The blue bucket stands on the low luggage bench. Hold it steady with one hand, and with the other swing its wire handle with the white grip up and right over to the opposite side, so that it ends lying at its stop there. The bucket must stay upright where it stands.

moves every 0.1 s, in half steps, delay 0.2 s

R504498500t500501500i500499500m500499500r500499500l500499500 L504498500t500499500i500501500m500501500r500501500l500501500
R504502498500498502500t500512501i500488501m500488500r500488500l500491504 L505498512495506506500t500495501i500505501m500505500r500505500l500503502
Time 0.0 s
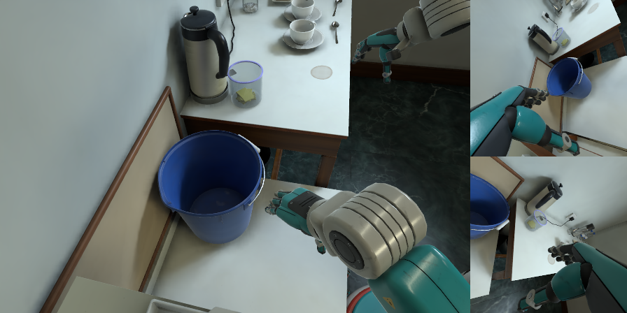C552 R561591370500600500448500586063t510492581i514569582m503570583r492570580l481569568e624547358 L518594294500600500551500414063t510508581i514431582m503430583r492430580l481431568e559573238

R502504494500494506500t500514501i500487501 L504498530487516515500t500493501i500506501
R499508492501492508500t500513500i500488500m500488500r500489500l500492503 L505496542484522521500t500494500i500506500m500505500r500505500
R499508492501490510500t500510500i500490500m500488500r500489500l501491501 L506496546482524524500t500495500i500504500m500505500r500505500l500503501
R501508492503490510500t500501500i500499500m500496500r500494500 L506496546482526526500t500498500m500502500r500505500l500505502
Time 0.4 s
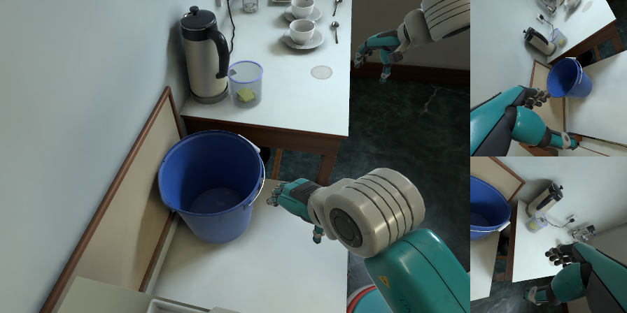C552 R561592370497600500446498584042t510505582i514557583m503558583r492558580l481560571e625548359 L519594299491599493543498410055t510501582i514437583m503435583r492435580l481434569e554571241

R501508492503490508500t501515498i500493499m500495499r500493500l500492500 L508498546482526524500t500486500i500506500m500505500
R501508492501490508500t500505500i500496500m500496500 L508498546482524524500t500496500i500501500m500501500
R501508492501490508500t501517496i500490498m500495499 L506498546480524524500t501482498i500509500m500506500
R501508492501490508500t500498500i500499500m500497500 L506496544480526526500t500506500i500498500m500501500
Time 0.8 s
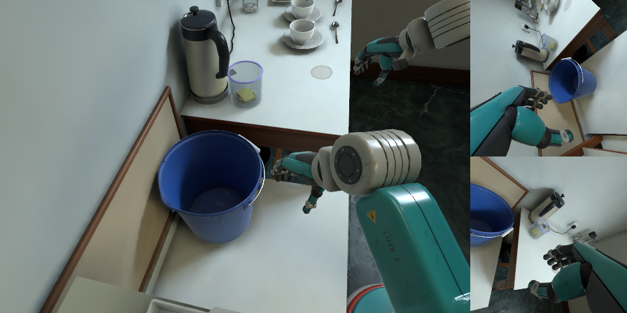C552 R560594368491600501440494580024t510516582i514549583m503550582r492550581l482550572e627550359 L519594309472595483527491404041t510492582i514442583m503440583r492440580l481439571e546567247

R499510492501490510500m500499500 L506496544482526524500
R499510492501492510500 L508498544482524524500m500498500
R501508492503492508500 L508500546482524524500
R501508492503490508500 L508500546482526524500
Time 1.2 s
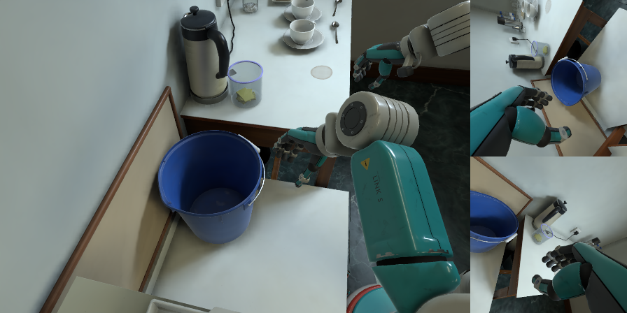C552 R559596367485599501436490576021t510516582i514547583m503548582r492549581l482549572e629551360 L519593317455587478514483403044t510495583i514441583m503441583r492440580l481439571e541566254

R499508492501490510500 L508498544480526524500
R499508492501490510500 L508498544480526524500
R501508492501490508500 L508498544482524524500
R501508492503490508500 L506500544482524524500
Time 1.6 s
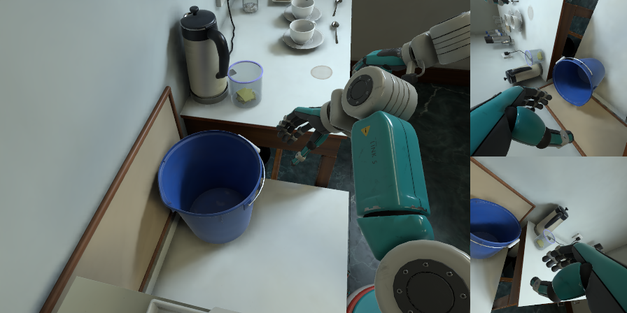C552 R558598365478598501431484571024t510514582i514548583m503548583r492549581l482549572e631554360 L519593328435572477499468405048t510498582i514440583m503440583r492440580l481439571e540569267

R501508492503492508500 L506500544482526524500
R499508492501492510500 L506498544482526524500
R499510492501490510500 L506498544482524524500
R499508492501490508500 L506498544482524524500
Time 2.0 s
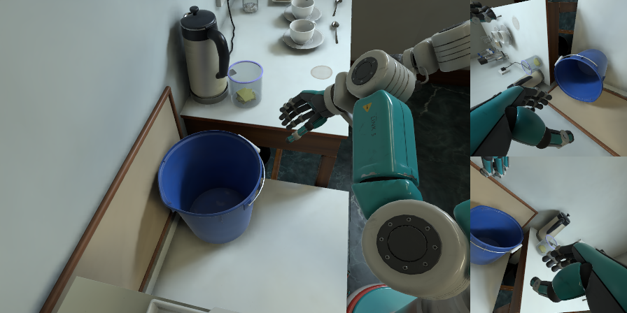C552 R557600364473596500428479566024t510514582i514548583m503548583r492549581l482549572e632556360 L519593337420557481489455411048t510498582i514440583m503440583r492440580l481439571e541571277

R501508492501490508500 L505500542482526524500
R501508492503490508500 L505500542480526524500
R501508492503490510500 L505500542480524524500
R495508486501490510500e509540483 L505498542482524524500
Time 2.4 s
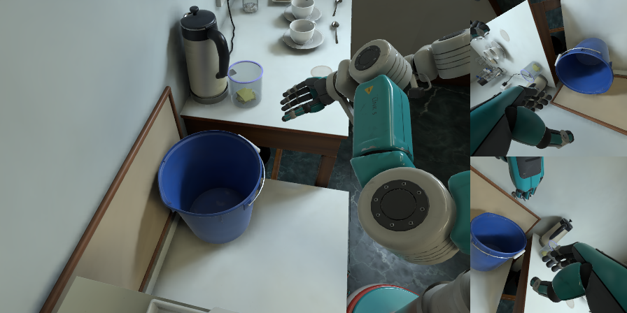C552 R557602363467594499424474560024t510514582i514548583m503548583r492549581l482549572e633559359 L519593347409540490483441421048t510498582i514440583m503440583r492440580l481439571e543570285

R495506486501490510500e517574464 L505498542482524524500
R502510494501492508500e519578458 L505498542482526524500
R506512500503492508500e513554465 L503498542482526526500
R502510496503492508500e504528480 L503498542482524524500
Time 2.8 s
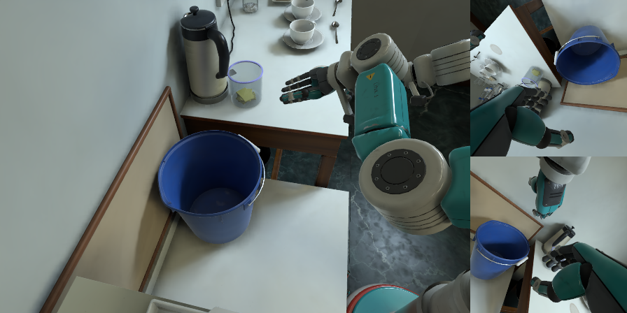C552 R555604361461592497422469555024t510514582i514548583m503548583r492549581l482549572e637570353 L520592356403523502481428433048t510498582i514440583m503440583r492440580l481439571e545569293

R499508492501490508500e501512490 L503498540482524524500
R499508492501490510500e500506496 L503500540482526524500
R499508492503490510500 L503498540480526524500
R499508490503490508500 L503498540480524524500
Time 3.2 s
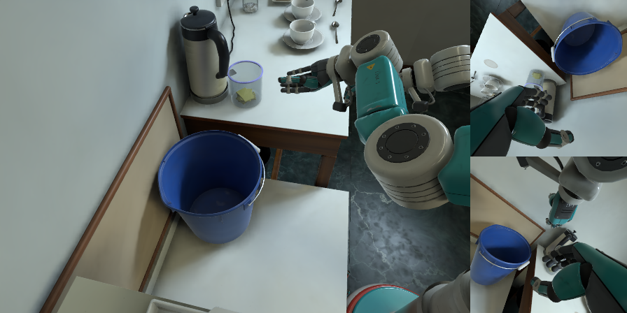C552 R555606360457590495421465550024t510514582i514548583m503548583r492549581l482549572e638575351 L520592365402509516483418445048t510498582i514440583m503440583r492440580l481439571e547568298

R499508492501490508500 L501498540482524524500
R499508492501490508500 L501498540482526524500
R499508492501492510500e497508490 L503498540482526524500
R499506492501494508500e497508490 L502496528485518517500
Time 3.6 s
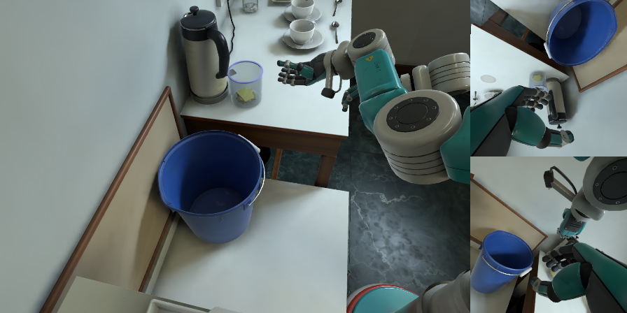C552 R554608359451587493420459543024t510514582i514548583m503548583r492549581l482549572e638575350 L520592375407495535491408462048t510498582i514440583m503440583r492440580l481439571e552565306

L503496512493508509500
hold
hold
hold
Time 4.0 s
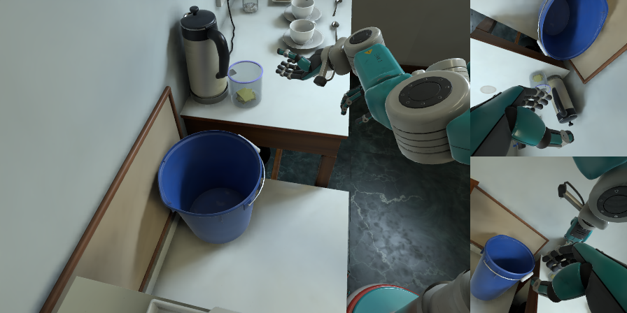C552 R554609358449585492420456541024t510514582i514548583m503548583r492549581l482549572e638577348 L520591380410490543495405468048t510498582i514440583m503440583r492440580l481439571e555563310

hold
L504498494
R504498496 L505498492
R504498494
L504496494
hold
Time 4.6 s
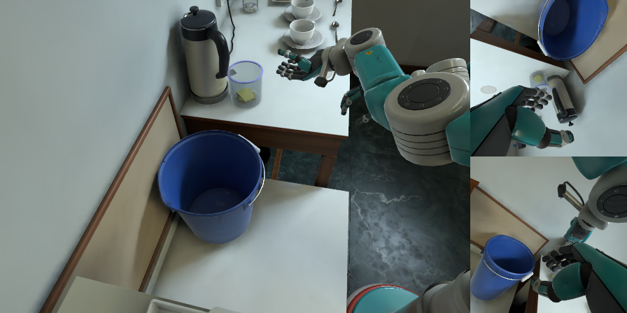C552 R554609358449585492420456541024t510514582i514548583m503548583r492549581l482549572e639577348 L520591380410490543495405468048t510498582i514440583m503440583r492440580l481439571e554564309

R504498498
hold
L502500496
R502506498e494502502 L502506496e504508504
R502516498e494514502 L504514496e504520504
R502528496e494526502 L504526496e504532504
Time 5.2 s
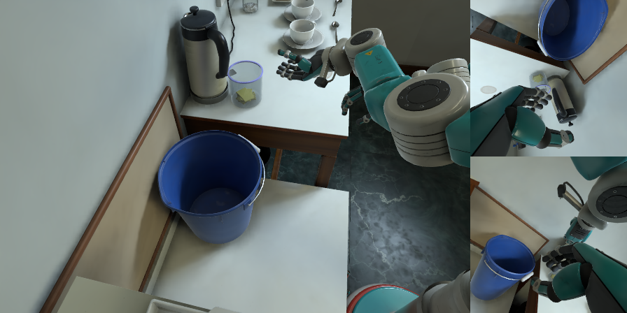C552 R554610358449585492420456541024t510514582i514548583m503548583r492549581l482549572e639578348 L520592379410490543495405468048t510498582i514440583m503440583r492440580l481439571e554564309

R502536496e496536502 L502536496e504542504
R502546498e494542502 L502546496e504548504
R502554498e494546500 L504554496e506550505
R502552498e494546500 L504550496e506548505
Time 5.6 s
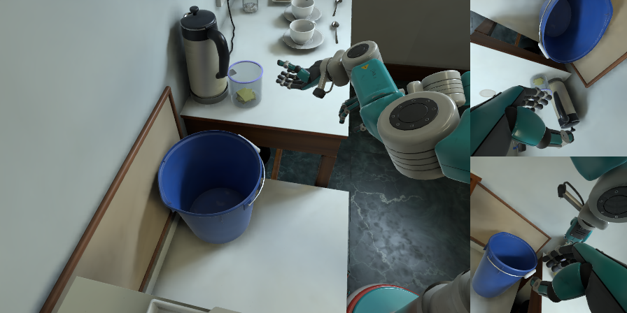C552 R554616358449585492420456541024t510514582i514548583m503548583r492549581l482549572e639583348 L520598379410490543495405468048t510498582i514440583m503440583r492440580l481439571e554570309

R504542496e496542502 L502540496e502546504
R504538498e496540504 L502536496e500544504
R502540498e496540504 L502540496e500544504
R502540498e496542504 L502540498e500544504
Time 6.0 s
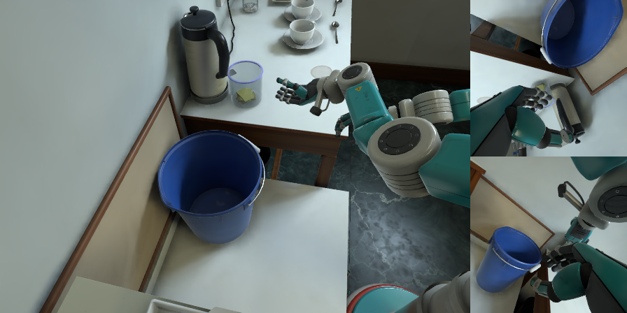C552 R554627358449585492420456541024t510514582i514548583m503548583r492549581l482549572e639592348 L520609379410490543495405468048t510498582i514440583m503440583r492440580l481439571e554581309

R502540498e496542504 L502540498e500544504
R502540498e496542504 L504538496e498544504
R502542498e496542504 L504540496e500546504
R502542498e496544502 L502542496e500546504
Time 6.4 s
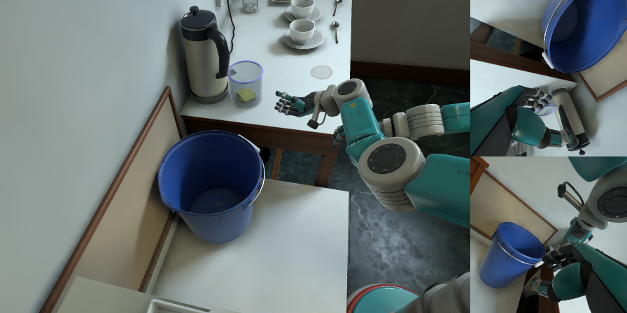C552 R554637358449585492420456541024t510514582i514548583m503548583r492549581l482549572e639604349 L520619379410490543495405468048t510498582i514440583m503440583r492440580l481439571e553593309

R502540498e496544504 L502540498e500546504
R502540496e498544504 L502540498e498546504
R502542498e496546502 L502544496e498548504
R502542498500500500500e496546502 L502542496e498546502
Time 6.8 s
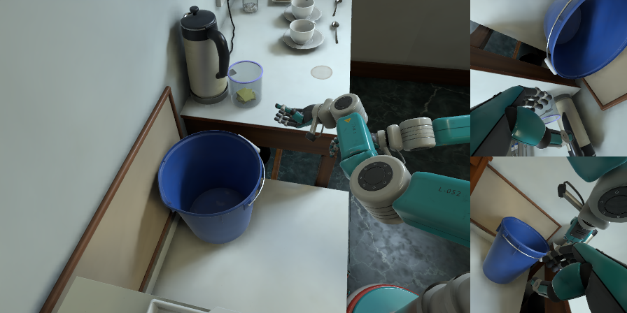C552 R554646358449585492420456541024t510514582i514548583m503548583r492549581l482549572e639614349 L520628379410490543495405468048t510498582i514440583m503440583r492440580l481439571e553603309

R502542498e496544502 L502540496e498546504
R504540498e498544502 L502538498e498546504
R504540498e498546502 L504540498e498546504
R502540498e496546502 L504540498e498548504
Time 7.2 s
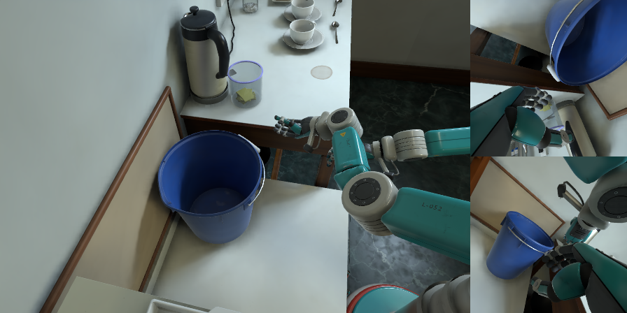C552 R554654358449585492420456541024t510514582i514548583m503548583r492549581l482549572e639622349 L520636379410490543495405468048t510498582i514440583m503440583r492440580l481439571e552610309

R502538498e496546504 L502536496e498548502
R502530498e498544506 L502528496e494546500
R502518498e498530506 L502516498e496530502
L502504498e500512504
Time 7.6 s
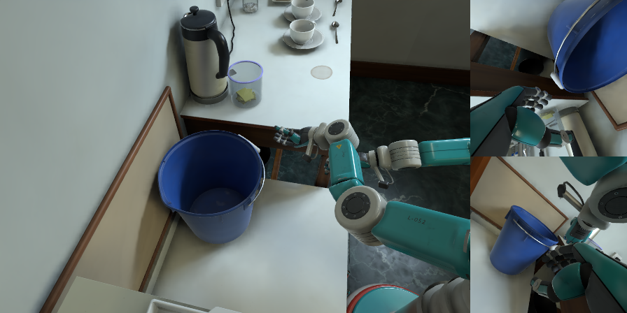C552 R554663358449586492420456541024t510514582i514548583m503548583r492549581l482549572e640634349 L520645379410490543495405468048t510498582i514440583m503440583r492440580l481439571e551623308

hold
hold
hold
hold
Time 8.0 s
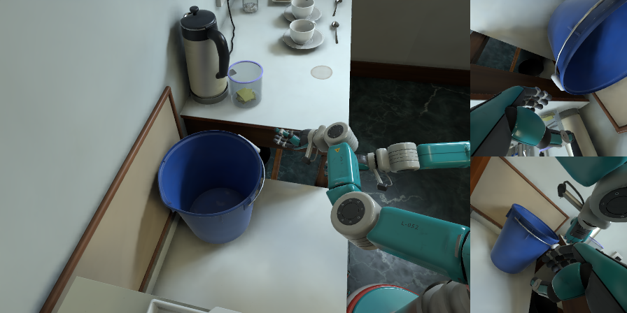C552 R554663358449585492420456541024t510514582i514548583m503548583r492549581l482549572e640636350 L520645379410490543495405468048t510498582i514440583m503440583r492440580l481439571e550624308

hold
R502498498 L502498498
Re498504504 Le500506504
hold
Re499512508 Le494512502
Re499514510 L502496498e492516503
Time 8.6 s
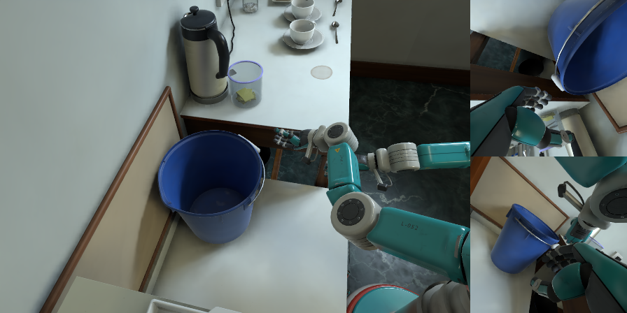C552 R554663358449585492420456541024t510514582i514548583m503548583r492549581l482549572e640637350 L520645379410490543495405468048t510498582i514440583m503440583r492440580l481439571e550625308

R502498498e499518512 Le492520503
Re499518512 Le492518503
Re497522512 Le490522505
Re497524514 L502496498e490524505
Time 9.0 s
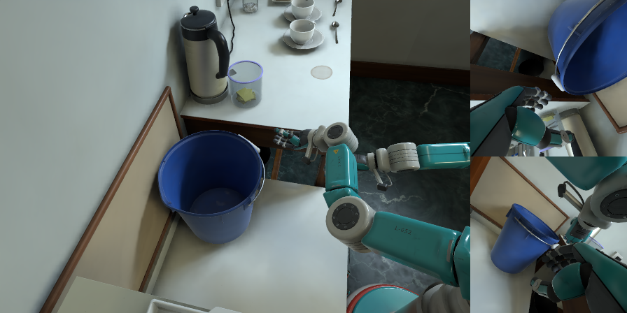C552 R554663358449586492420456541024t510514582i514548583m503548583r492549581l482549572e640641352 L520645379410490543495405468048t510498582i514440583m503440583r492440580l481439571e548629308

Re495526516 Le490526505
Re495528516 Le489528507
R502496498e493530519 Le489530507
Re491530519 Le489530509
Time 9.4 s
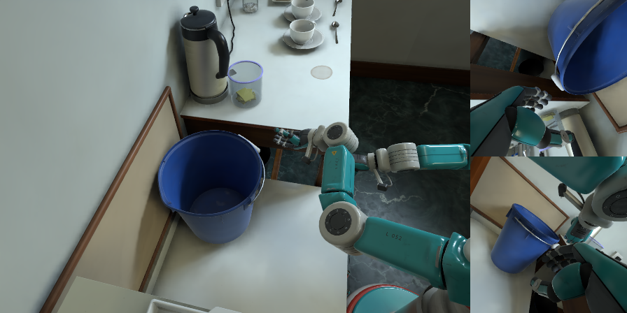C552 R554663358449585492420456541024t510514582i514548583m503548583r492549581l482549572e640645354 L520645379410490543495405468048t510498582i514440583m503440583r492440580l481439571e546633309

Re491530519 Le489530511
Re489530519 Le491530511
Re487530517 Le491530511
Re487530517 Le491528513
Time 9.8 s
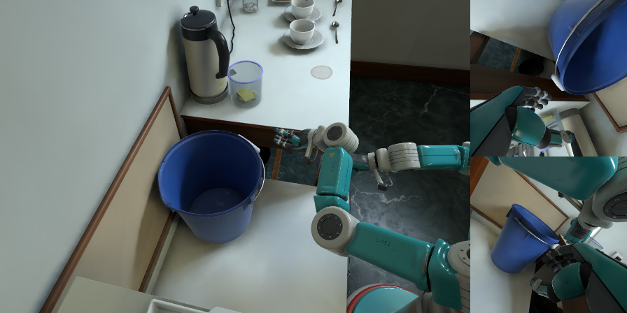C552 R554663358449586492420456541024t510514582i514548583m503548583r492549581l482549572e639651358 L520645379410490543495405468048t510498582i514440583m503440583r492440580l481439571e544639310

Re485530517 Le491528513
Re486528519 Le491528515
Re484528519 Le493528515
Re483528517 Le493528515
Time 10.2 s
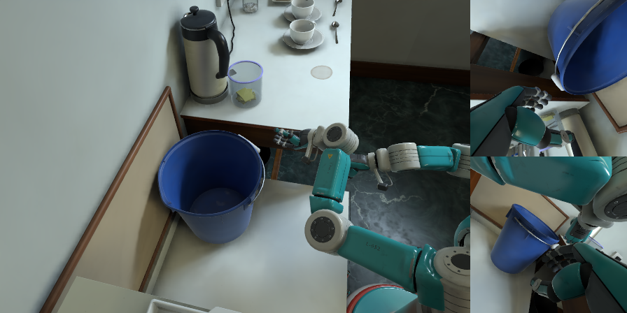C552 R554663358449585492420456541024t510514582i514548583m503548583r492549581l482549572e636660362 L520645379410490543495405468048t510498582i514440583m503440583r492440580l481439571e541647313

Re483528517 Le493526517
Re481526518 Le493526517
Re481526518 Le495526516
R502500498e481524516 Le495526516
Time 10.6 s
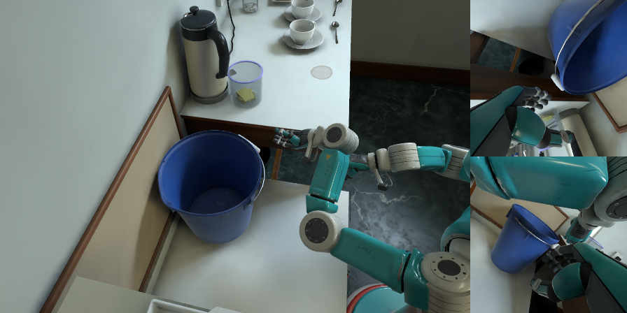C552 R554663358449586492420456541024t510514582i514548583m503548583r492549581l482549572e634664365 L520645379410490543495405468048t510498582i514440583m503440583r492440580l481439571e540651315

Re481524516 L502500496e495524516
Re479522516 Le495524516
Re481520514 Le497520514
Re485516509 Le499516514
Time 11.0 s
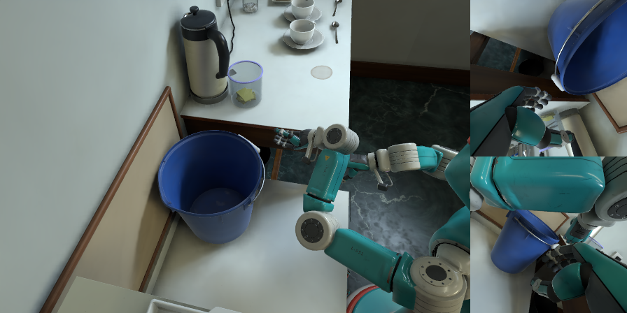C552 R554663358449586492420456541024t510514582i514548583m503548583r492549581l482549572e630669368 L520645379410490543495405468048t510498582i514440583m503440583r492440580l481439571e538656318

R502500498e489512507 Le501512510
Re491512507 Le501512510
Re493510507 Le501510508
hold
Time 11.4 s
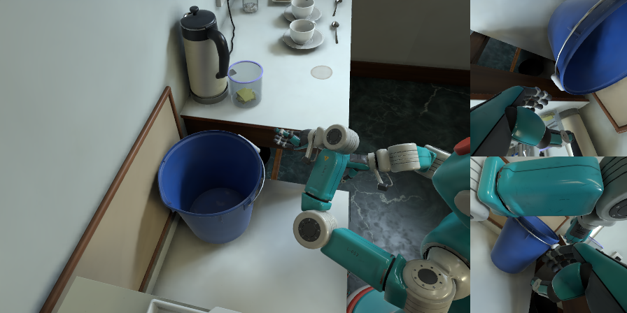C552 R554663358449585492420456541024t510514582i514548583m503548583r492549581l482549572e626672371 L520645379410490543495405468048t510498582i514440583m503440583r492440580l481439571e538659321

Re496506502 L502502500e500506504
R502502498 Le500506504
hold
hold
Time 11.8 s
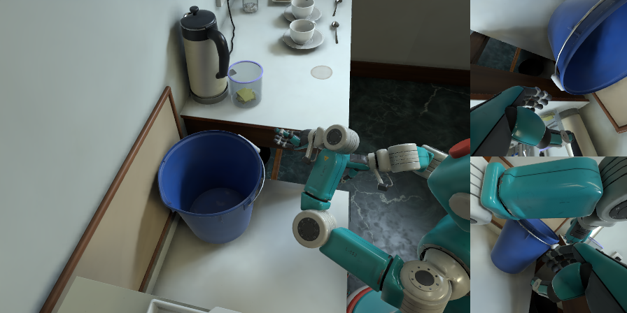C552 R554663358449585492420456541024t510514582i514548583m503548583r492549581l482549572e625673372 L521645379410490543495405468048t510498582i514440583m503440583r492440580l481439571e538660322

hold
hold
R470522502496498504500
R440544507493496509500e487520485 L498504500
R426556508491494511500e485508489 L483524517498502500500
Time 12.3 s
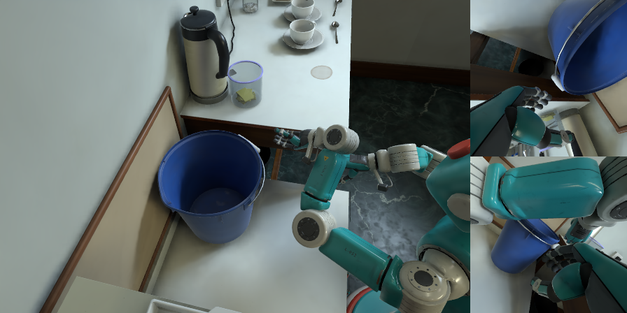C552 R554664358448585492420456541024t510514582i514548583m503548583r492549581l482549572e624675371 L521645379410490543495405468048t510498582i514440583m503440583r492440580l481439571e537661322

R426554508491494511500e481502489 L471548536496504500500
R426554508491494511500e470508480 L464560545496506500500
R428554508491494513500 L463562543496506500500
R428554508491496513500 L471556532494504502500
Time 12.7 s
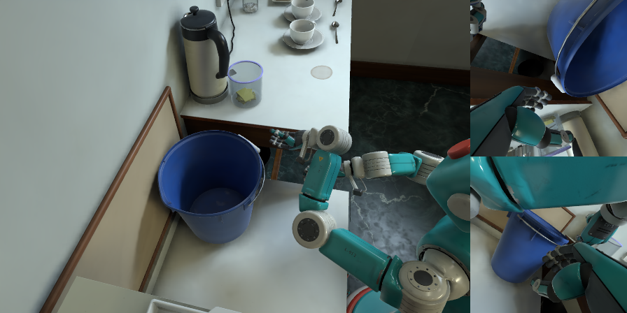C552 R540673359444581485421453540024t510514582i514548583m503548583r492549581l482549572e621676369 L517650383411491544495405470048t510498582i514440583m503440583r492440580l481439571e538662322

R428554506491496511500 L480550520492502503500
R432552505491494509500 L487542507490502501500
R438550501491494509500e438450473 L490536503490502501500
R454530508496500506500e446446476 L490524497492500503500
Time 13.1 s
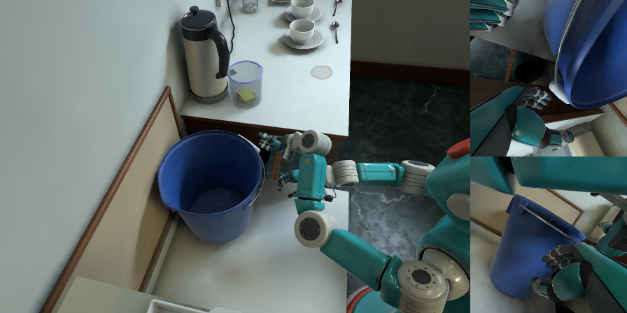C552 R524685361438575477424450541024t510514582i514548583m503548583r492549581l482549572e612678363 L511662391412492547495404474048t510498582i514440583m503440583r492440580l481439571e540665323

R473506512506508504500e462466477 L487508493
R484498505510510499500 L487496491
R490496499510508497500 L489492493498498500500
R496496496508506497500 L496484494504498496500
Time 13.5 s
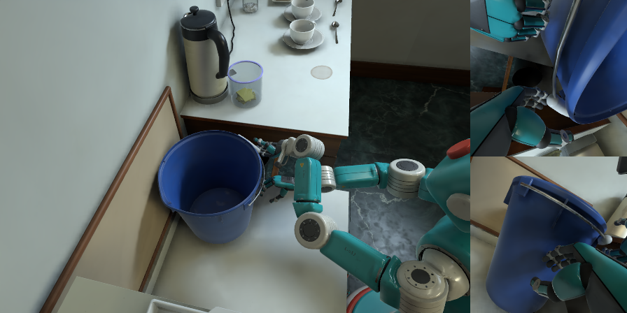C552 R513692362436572475425448541024t510514582i514548583m503548583r492549581l482549572e602670358 L508668391412493548496402479048t510498582i514440583m503440583r492440580l481439571e539667323

L500470496513500487500
L500460496520500478500
Rm500502501 L498456494522502474500
Rm500503501 L495456490522502474500i500502500
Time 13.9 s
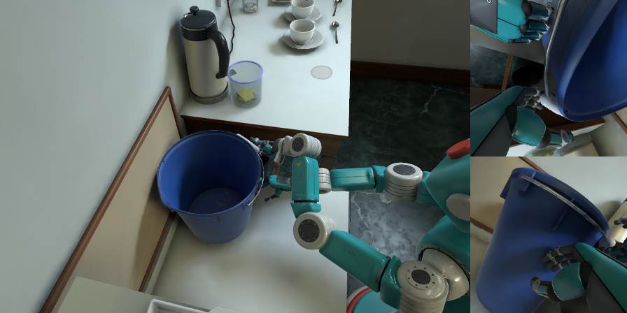C552 R511692363436574482426446541023t510514582i514548583m503546582r492549581l482549572e599669354 L506665390412495547492403476048t510498582i514439583m503440583r492440580l481439571e539665322

L493454489522502474500
R506498496 L489452487524500472500
L487452483526500472500
Rm500504500 L482448479526500474500i500502500
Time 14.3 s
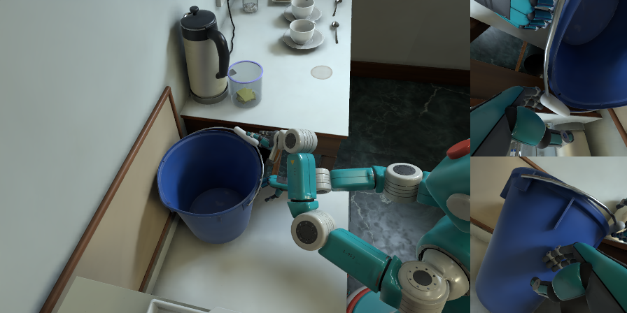C552 R511692363436574482426447541023t510514582i514548583m503547583r492549581l482549572e599669354 L504656389412504548474411461048t510498582i514440583m503440583r492440580l481439571e537661322

Rm500504501 L478444474526500476500
L472444470526498478500
Rm500505501 L469444466528496478500
L467452465526496476500
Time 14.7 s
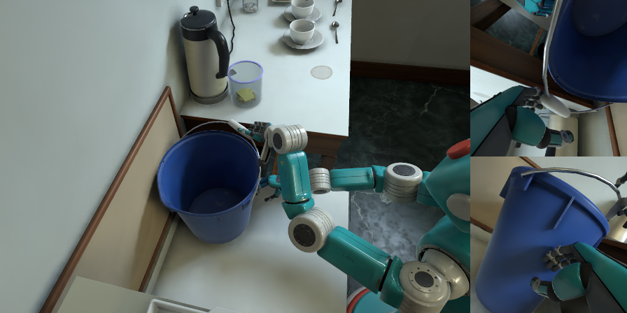C552 R510692363436574482426447541023t510514582i514548583m503546582r492549581l482549572e598668354 L500646385414513550458427446048t510498582i514440583m503440583r492440580l481439571e535657320

Rm500505501 L469462464526498474500
L469470464526496474500
Rm500505501 L469476464524496474500
Rm500505501 L467480463524496474500
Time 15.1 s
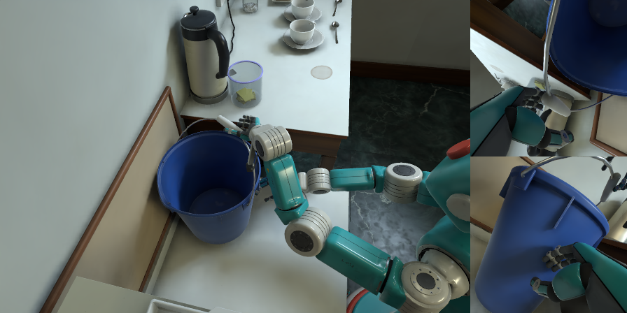C552 R510692363436575482426447541023t510514582i514548583m503547583r492549581l482549572e598668354 L492636377416519551447450432048t510498582i514441583m503440583r492440580l481439571e531652316

L467484463524496474500
L469488462524496474500i499500500
L471490464524496474500
Rm500505500 L471494464524496472500
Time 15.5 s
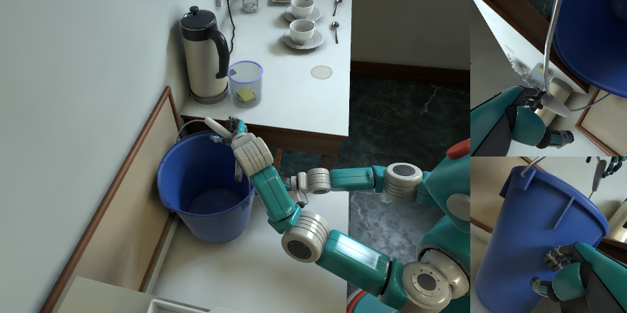C552 R510692363436575482426447541023t510514582i514548583m503547583r492549581l482549572e598668354 L484632370419526552442473423047t510498582i514441583m503440583r492440580l481439571e529650312

L473496466522494472500i501500500
L473500468522494472500
Rm500506501 L477502470522494472500
L478504476522492474500
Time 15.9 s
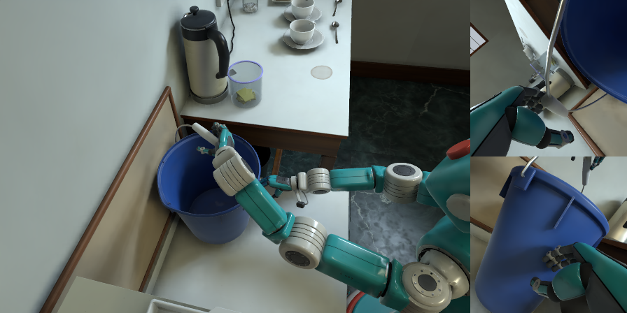C552 R510692363436575482426447541023t510514582i514548583m503547582r492549581l482549572e598668354 L478631364422532554441495419048t510498582i513440583m503440583r492440580l481439571e528649309

R505498494 L478504482524490474500
L479504488524488476500
L479506490524488476500
L479506492524488476500
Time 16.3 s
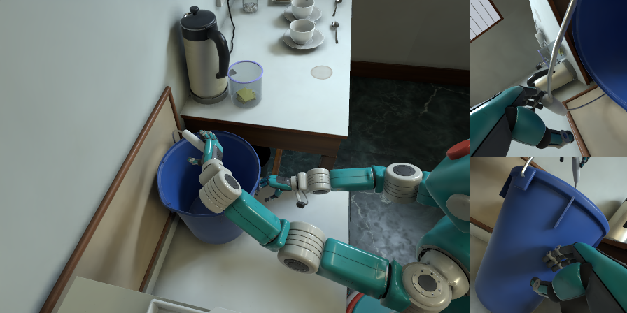C552 R510692363436574482426447541023t510514582i514548583m503547582r492549581l482549572e598668354 L473632359426538556447520417048t510498582i514440583m503440583r492440580l481439571e527649307

L479504492522486476500
R507496493 L487502493517490483500
Rm501506502
hold
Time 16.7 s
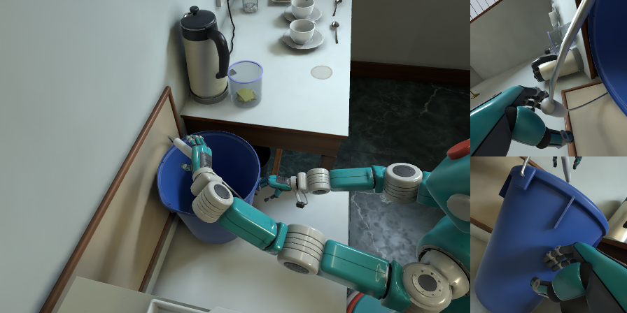C552 R510692363436574482426446541023t510514582i514548583m503547582r492549581l482549572e598668353 L467633358428542556460542418048t510498582i514440583m503440583r492440580l481439571e527649306

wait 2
Rm500506501
hold
L508498501
hold
Rm500506500 L508500499
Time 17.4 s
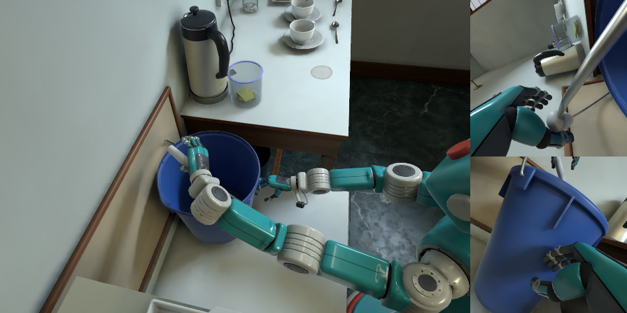C552 R510692363436574482426446541024t510514582i514548583m503548583r492549581l482549572e598668353 L466634358429542556463546419048t510498582i514440583m503440583r492440580l481439571e527649306

hold
hold
R513496491512494499500t500497500i500503500m500509500r500502500l500503500 Lt500500499
R519494488524488498500m500510500r500503500
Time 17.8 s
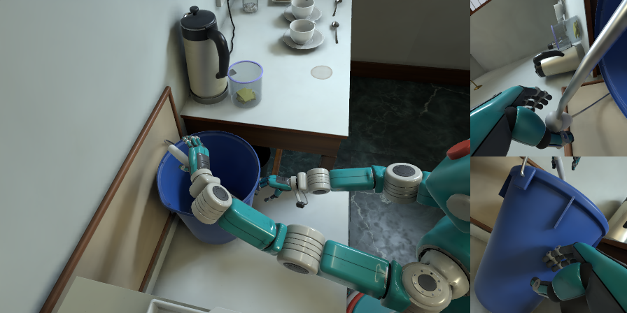C552 R510692363436574482426447541024t510514582i514548583m503548583r492549581l482549572e598668354 L467634358429542556463546419048t510498582i514440583m503440583r492440580l481439571e527649306

R523492488530486498500
R523492488532486497500
R523492488532486497500m501502501
R523488488528488500500m500496500 Lt501500501
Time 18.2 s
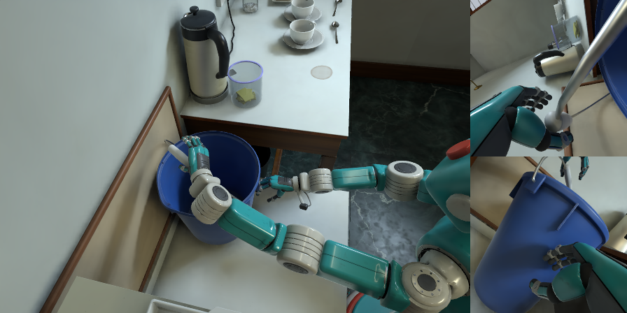C552 R512691363438577488423443529031t510512582i514551583m502555582r492551581l482552572e601669357 L467634358429542556463546419048t510498581i514440583m503440583r492440580l481439571e527649306

R525464492518488505500m500494500 Lt500500501
R526438496507488511500
R528424498499488514500
R526422496497488514500
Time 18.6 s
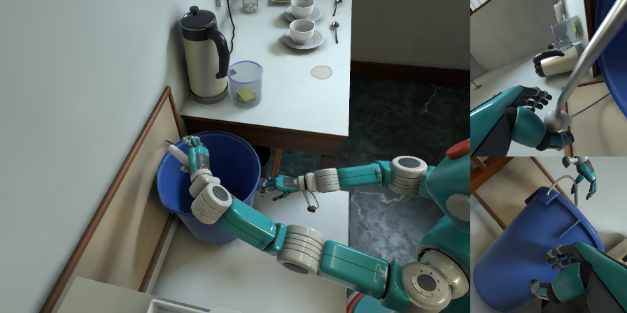C552 R516688361438579497422439511031t510511582i514551583m503554583r492551580l482552572e605669362 L467634358429542556463546419048t510499582i514440583m503440583r492440580l481439571e526649306

R516424497499492514500
R504428498501496512500 Lt501499500
R498430498503500510500
R490434499503502510500
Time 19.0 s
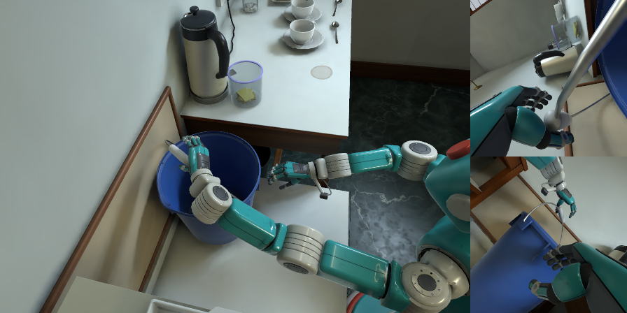C552 R519670361430571492428430505030t510511582i514551583m503551583r492551580l482552572e610661368 L467634358429542556463546419048t510498582i514440583m503440583r492440580l481439571e526649306

R468454501504512502500e466456473
R446482502504522494500e441456447
R454512500501526482500e443472440
R474532498498524476500t500504500i500495500m500495500r500495500l500494500
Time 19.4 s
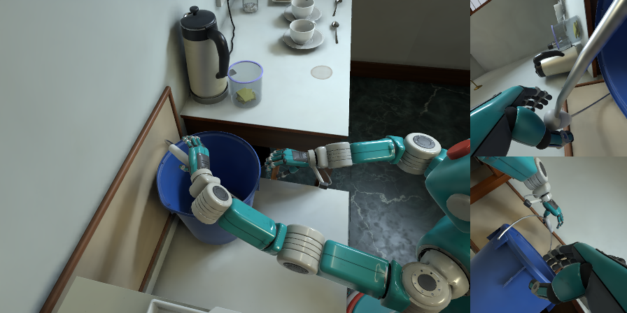C552 R516660362428569496431428506030t510511582i514551583m503551583r492551580l482552572e606655366 L467634358429542556463546419048t510498582i514440583m503440583r492440580l481439571e527649306

R492536499497514482500 Lt500500499
R500528498t500504500i500495500m500495500r500494500l500494500
R504516496t500503500i500495500m500495500r500494500l500495500
Rt500503500i500495500m500495500r500494500l500495500 Lt500501500
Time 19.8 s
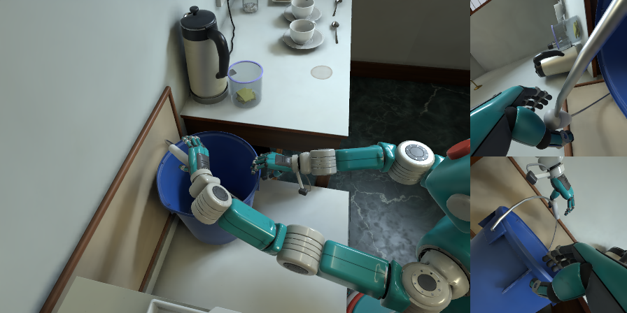C552 R508665363438578506424438518023t510514582i514547583m503547583r492547581l482547572e597651356 L467634358429542556463546419047t510498582i514440583m503440583r492440580l481439571e527649306

R508500495t500503500i500495500m500495500r500494500l500498500
Rt500504500i500495500m500495500r500494500l501501500
Rt500504500i500495500m500495500r500494500
Rt500504500i500495500m500495500r500499499 L506498498502500498500
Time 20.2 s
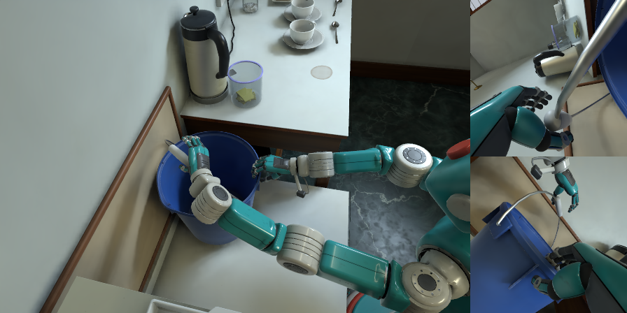C552 R507667363438578506424438517014t510518582i514541583m503541583r492540581l481544572e597652356 L467634358429542556463546419048t510498582i514440583m503440583r492440580l481439571e527649306

Rt500504500i500494500m500495500 L501498492511498489500
Rt500504500i500494499m500495499 L497500486520496480500
R510500495t499504500i500498499m500496499 L495500484524496476500
Rt500503499i499495498m500499499 L497500484526496474500
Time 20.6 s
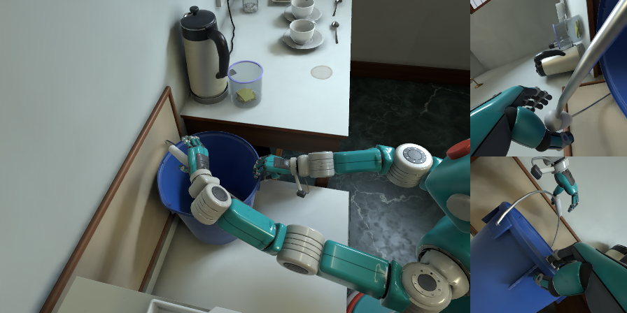C552 R508667363438578506424438517005t510522582i514537583m503536583r492539580l482545572e597652356 L466634358430543557465549420048t510499582i514440583m503440583r492440580l481439571e526649306

R512500497t501509496i499492497m500498498 L499500484526496472500
R512498497t502515494i499488496m500495498r500499500l500499500 L497500484526494472500
R512498497t502516493i499488495m500495497r500498499 L497500484526494474500
R512498497 L499500484526496474500
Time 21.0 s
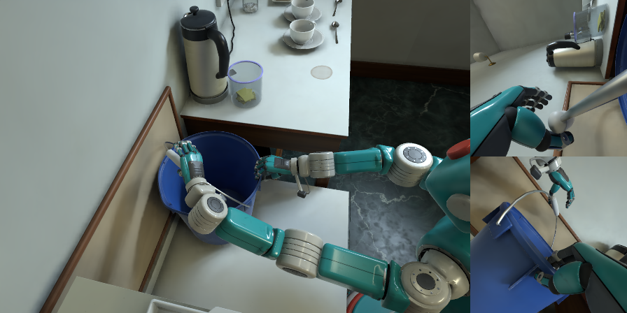C552 R508667363438578506424438517002t510523582i514535583m503535583r492539580l482545572e598652356 L464634355436545563478568430048t510499582i514440583m503440583r492440580l481439571e526652305

R512500495t501516493m501496498 L499500484526496474500
Rl500499500 L497500484526496474500
Ri496488495 L495502484526496474500
R508500497 L495502484526496474500
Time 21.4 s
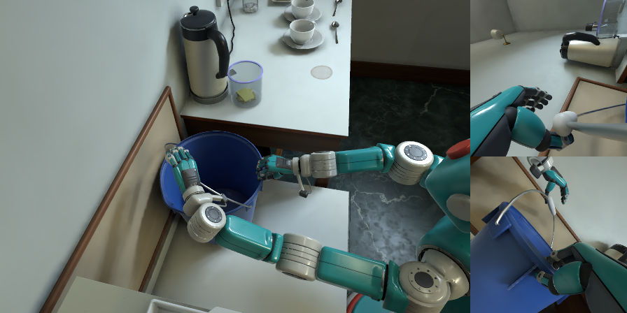C552 R509667363438578506424438518000t511524581i517534583m502534582r492538579l482545572e599653358 L462634352444544570498584446048t510499582i514440583m503440583r492440580l481439571e526656304

L493506485526494474500
L491510483526494474500
L490514481526494474500
L490516481526496474500
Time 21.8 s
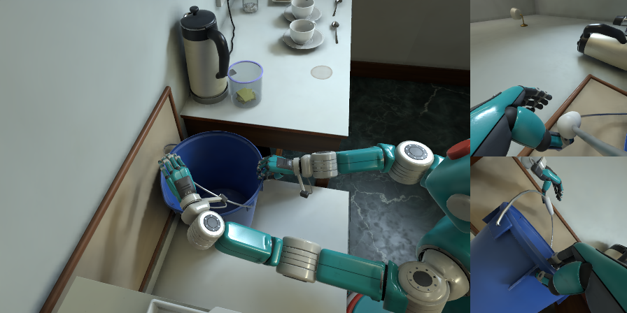C552 R509667362438578505424438518000t510524581i513535583m503534583r491538579l482544572e599653358 L460635349449541576514591460048t510499582i514440583m503440583r492440580l481439571e526658304

L490516481526494474500
L490516481526494474500
L490516481526494474500
L490516481526494474500i500499500m500499500r500499500l500499500
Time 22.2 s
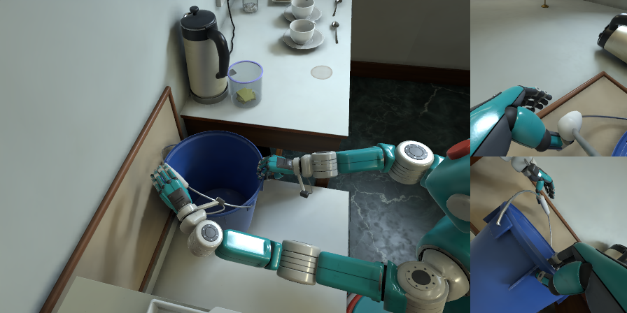C552 R509667363438578505424438518000t510524581i512535583m503534583r491538579l482544572e599653358 L457639346453536581533592479048t510499582i514440583m503440583r492440580l481439571e526661304

L490520481526494476500t500501501
L490522481526494476500t500502501i500498500m500498500r500498500l500498499
L493522483526494476500
L493522485526494476500t501501500i500498500m500498500r500498500
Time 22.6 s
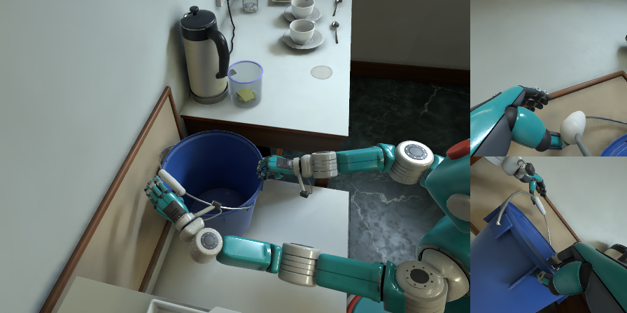C552 R509667363438578505424438518000t510524581i512535583m503534583r491538579l482544572e599653358 L453643342456527586552585499050t509500582i514440583m503439583r492439580l481438571e527665304

L493524485526492474500l500498499
L493526483526492474500
L495530484526494474500
L497534486526494474500t501500500
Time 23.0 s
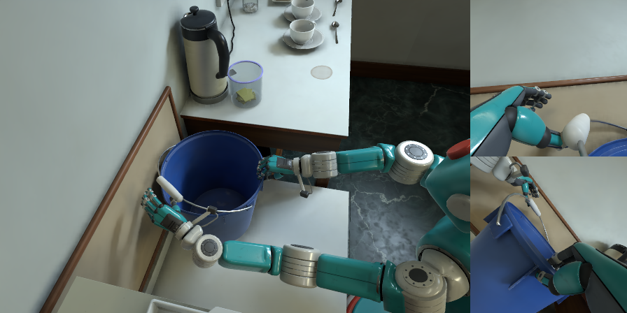C552 R509667363438578505424438518000t510524581i512535583m503534583r491538579l482544572e599653358 L451648339456520588565575515054t509501582i514438583m503438583r492437580l482439571e528667304

L499536486526494474500
L499536486526494474500
Rt501515494l500499500 L499540488526494474500
L501542492526494474500t502500500
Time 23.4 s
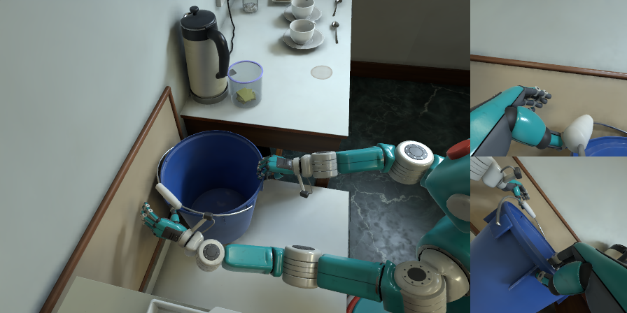C552 R509667363438578505424438518000t510524581i512535583m503534583r491538579l482544572e599653358 L448656336455511589578554532054t509501582i514438583m503437583r492437580l482438571e530671305

L504542494524496474500
L505538494520496476500
L506524496511498485500
L506506498504498496500
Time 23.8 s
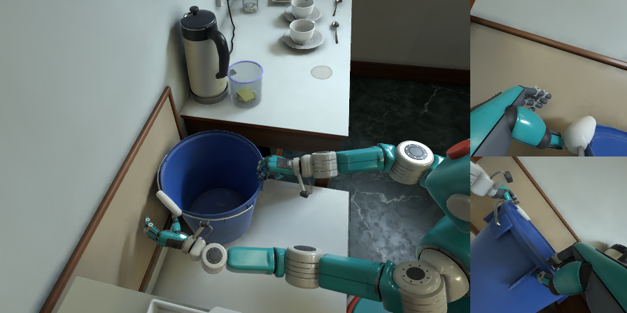C552 R509667363438578505424438518000t510524581i512535583m503534583r491538579l482543572e599653358 L447664335454504589584534542054t510501582i514438583m503437583r492437580l482438571e531673306

hold
L508494499500500500500
hold
hold
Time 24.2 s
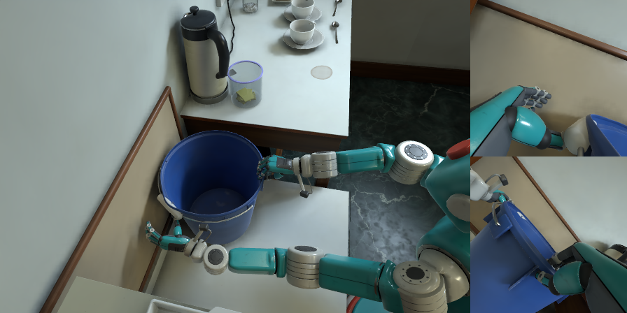C552 R509667363438578505424438518000t510524582i512535583m503534583r491538579l482543572e599653358 L447668335453503588585527545054t510501582i514438583m503437583r492437580l482438571e532674306

Lt500500499
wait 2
R510498497 L508492497t501500500
hold
Lt501500501
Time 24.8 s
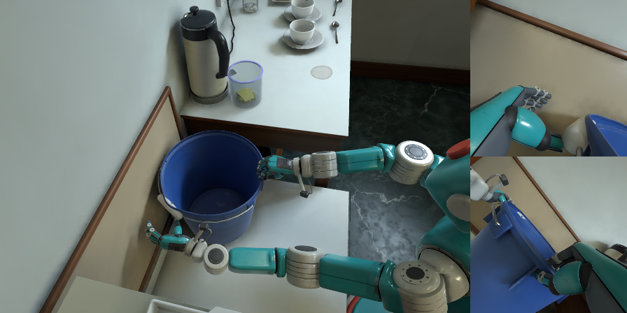C552 R509667363438578505424438518000t510524582i512535583m503534583r491538579l482543572e599653359 L447668335453503588585527545053t510501581i514438583m503437583r492437580l482438571e532674306

hold
R506500498
hold
L506504498504498496500
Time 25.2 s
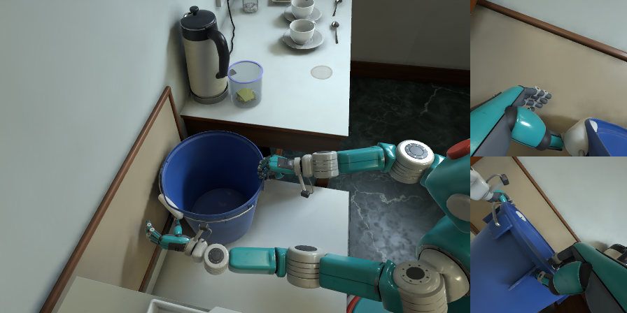C552 R510667363438578505424438518001t510524582i512535583m503534583r492538579l482543572e599653359 L447667335453503588585527545054t510501582i514438583m503437583r492437580l482437571e532675306

R502500500502502502500 L506520498509498489500
R502502500 L508526497509496485500t501500500
L506518496503494490500e505502510
L506510496496494496500e503498508
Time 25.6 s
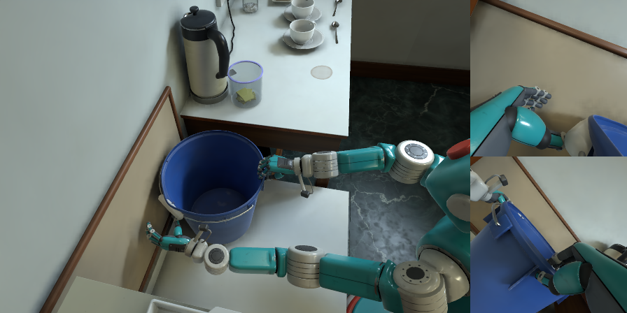C552 R510667363438578507424438518000t510524582i512535583m503534583r492538579l482543572e599653358 L447671334452502588586521547054t510501582i514438583m503437583r492437580l482437571e532675307

L506504496494494498500
R504500498 L506502496t499500500
hold
hold
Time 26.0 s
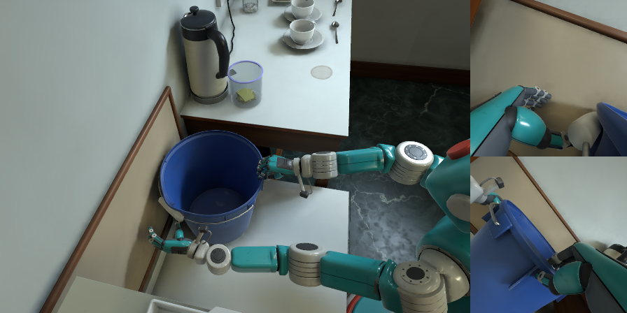C552 R509667363438578507424438518000t510524581i512535583m503534583r491538579l482543572e599653358 L447673334448505585585519550054t511501582i514438583m503437583r492437580l482437571e533676308

hold
Rt500512496i501490496m500497499r500499500l500499500 L508490473493498509500
R506498498t500504499i500497499m500499500r500499500l500499500 L508484451485498517500
Rt500499500i499501500m500501500r500501500l500501500 L511472441484496521500
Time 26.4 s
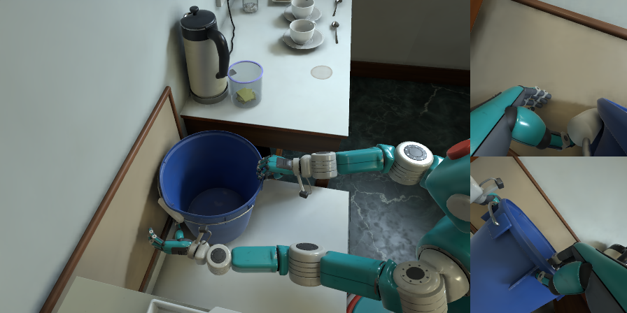C552 R509667363438578507424438518000t510524582i512535583m503534583r491538580l482543572e599653358 L447674333448506585584519550054t510501582i514438583m503437583r492437580l482437571e533676307

R506496498t500497500i498503500m500503500r500503500l500503500 L515460443486496525500
Rt500495500i499505500m500505500r500505500l500506500 L518448446486496527500
R508494497t500485500i499518499m500515500r500513500l500513500 L518444450488496527500
R514474495500498502500t500486500i500515499m500513500r500510500l500508500 L514460469491496519500
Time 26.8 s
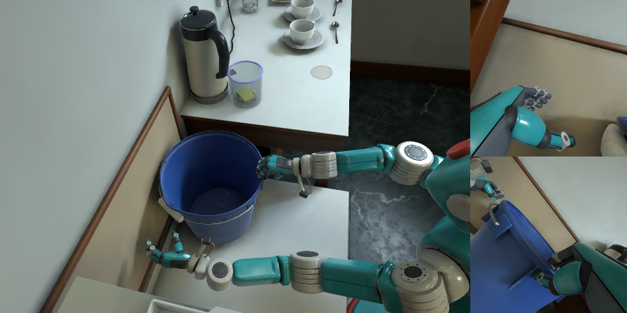C552 R509667363438578507424437518005t510522582i512537583m503536583r491540580l482544572e599653358 L448668322445506583578538549054t510501582i514438583m503437583r492437580l482437571e534681303

R522448494500496504500t500493500i501510499m500510499l500503500 L509482487
R526430496503492510500i502502500
R528428496503490512500t500502500
R520452496503494508500i501499500
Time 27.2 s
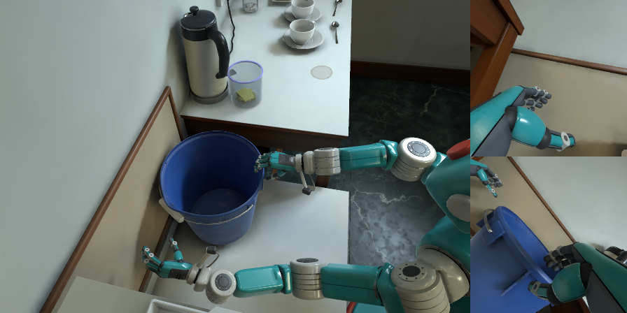C552 R511660363436576506425436516031t510509582i513552583m503550583r491551580l482553572e602648361 L449662316442504582573548549054t510501582i514438583m503437583r492437580l482437571e534681302

R512480497
hold
hold
hold
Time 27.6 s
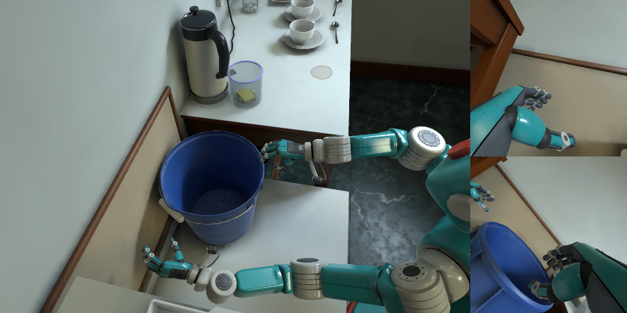C552 R514651362432573504427432512030t510511582i514551583m503551582r491551580l482552572e604646363 L449662316443504582573548549054t510501582i514438583m503437583r492437580l482437571e534681302

hold
hold
L502498500
hold
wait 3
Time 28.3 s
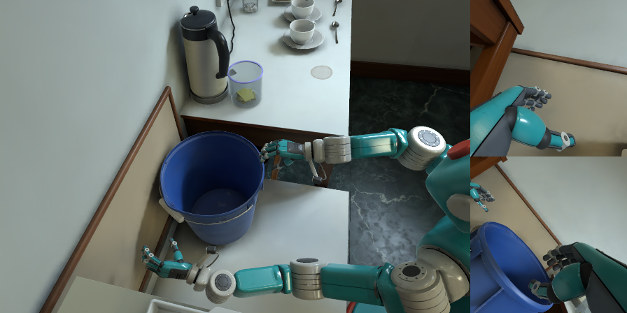C552 R514652362432573505427432512030t510511582i514551583m503551582r491551580l482552572e604646363 L449662316443504582573548549054t510501582i514438583m503437583r492437580l482437571e533681302

hold
hold
hold
hold
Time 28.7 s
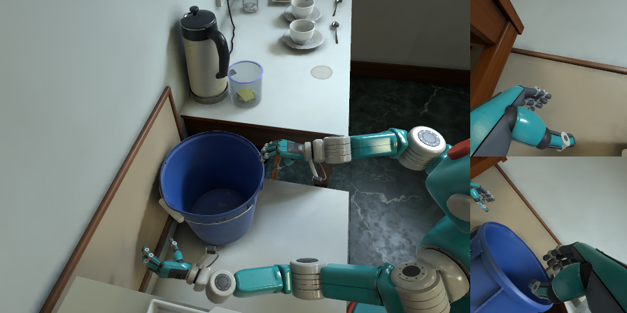C552 R514652362432573505427432512030t510511582i514551583m503551582r491551580l482552572e604646363 L449662316442504582573548549054t510501582i514438583m503437583r492437580l482437571e533681302

hold
hold
hold
hold
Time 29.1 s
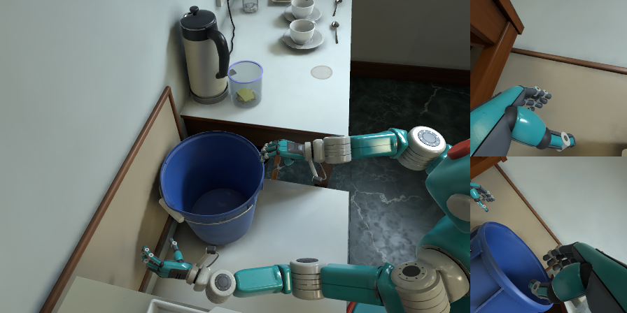C552 R514652362432573505427432512030t510511582i514551583m503551582r491551580l482552572e604646363 L449662316443504582573548549054t510501582i514438583m503437583r492437580l482437571e533681302

done
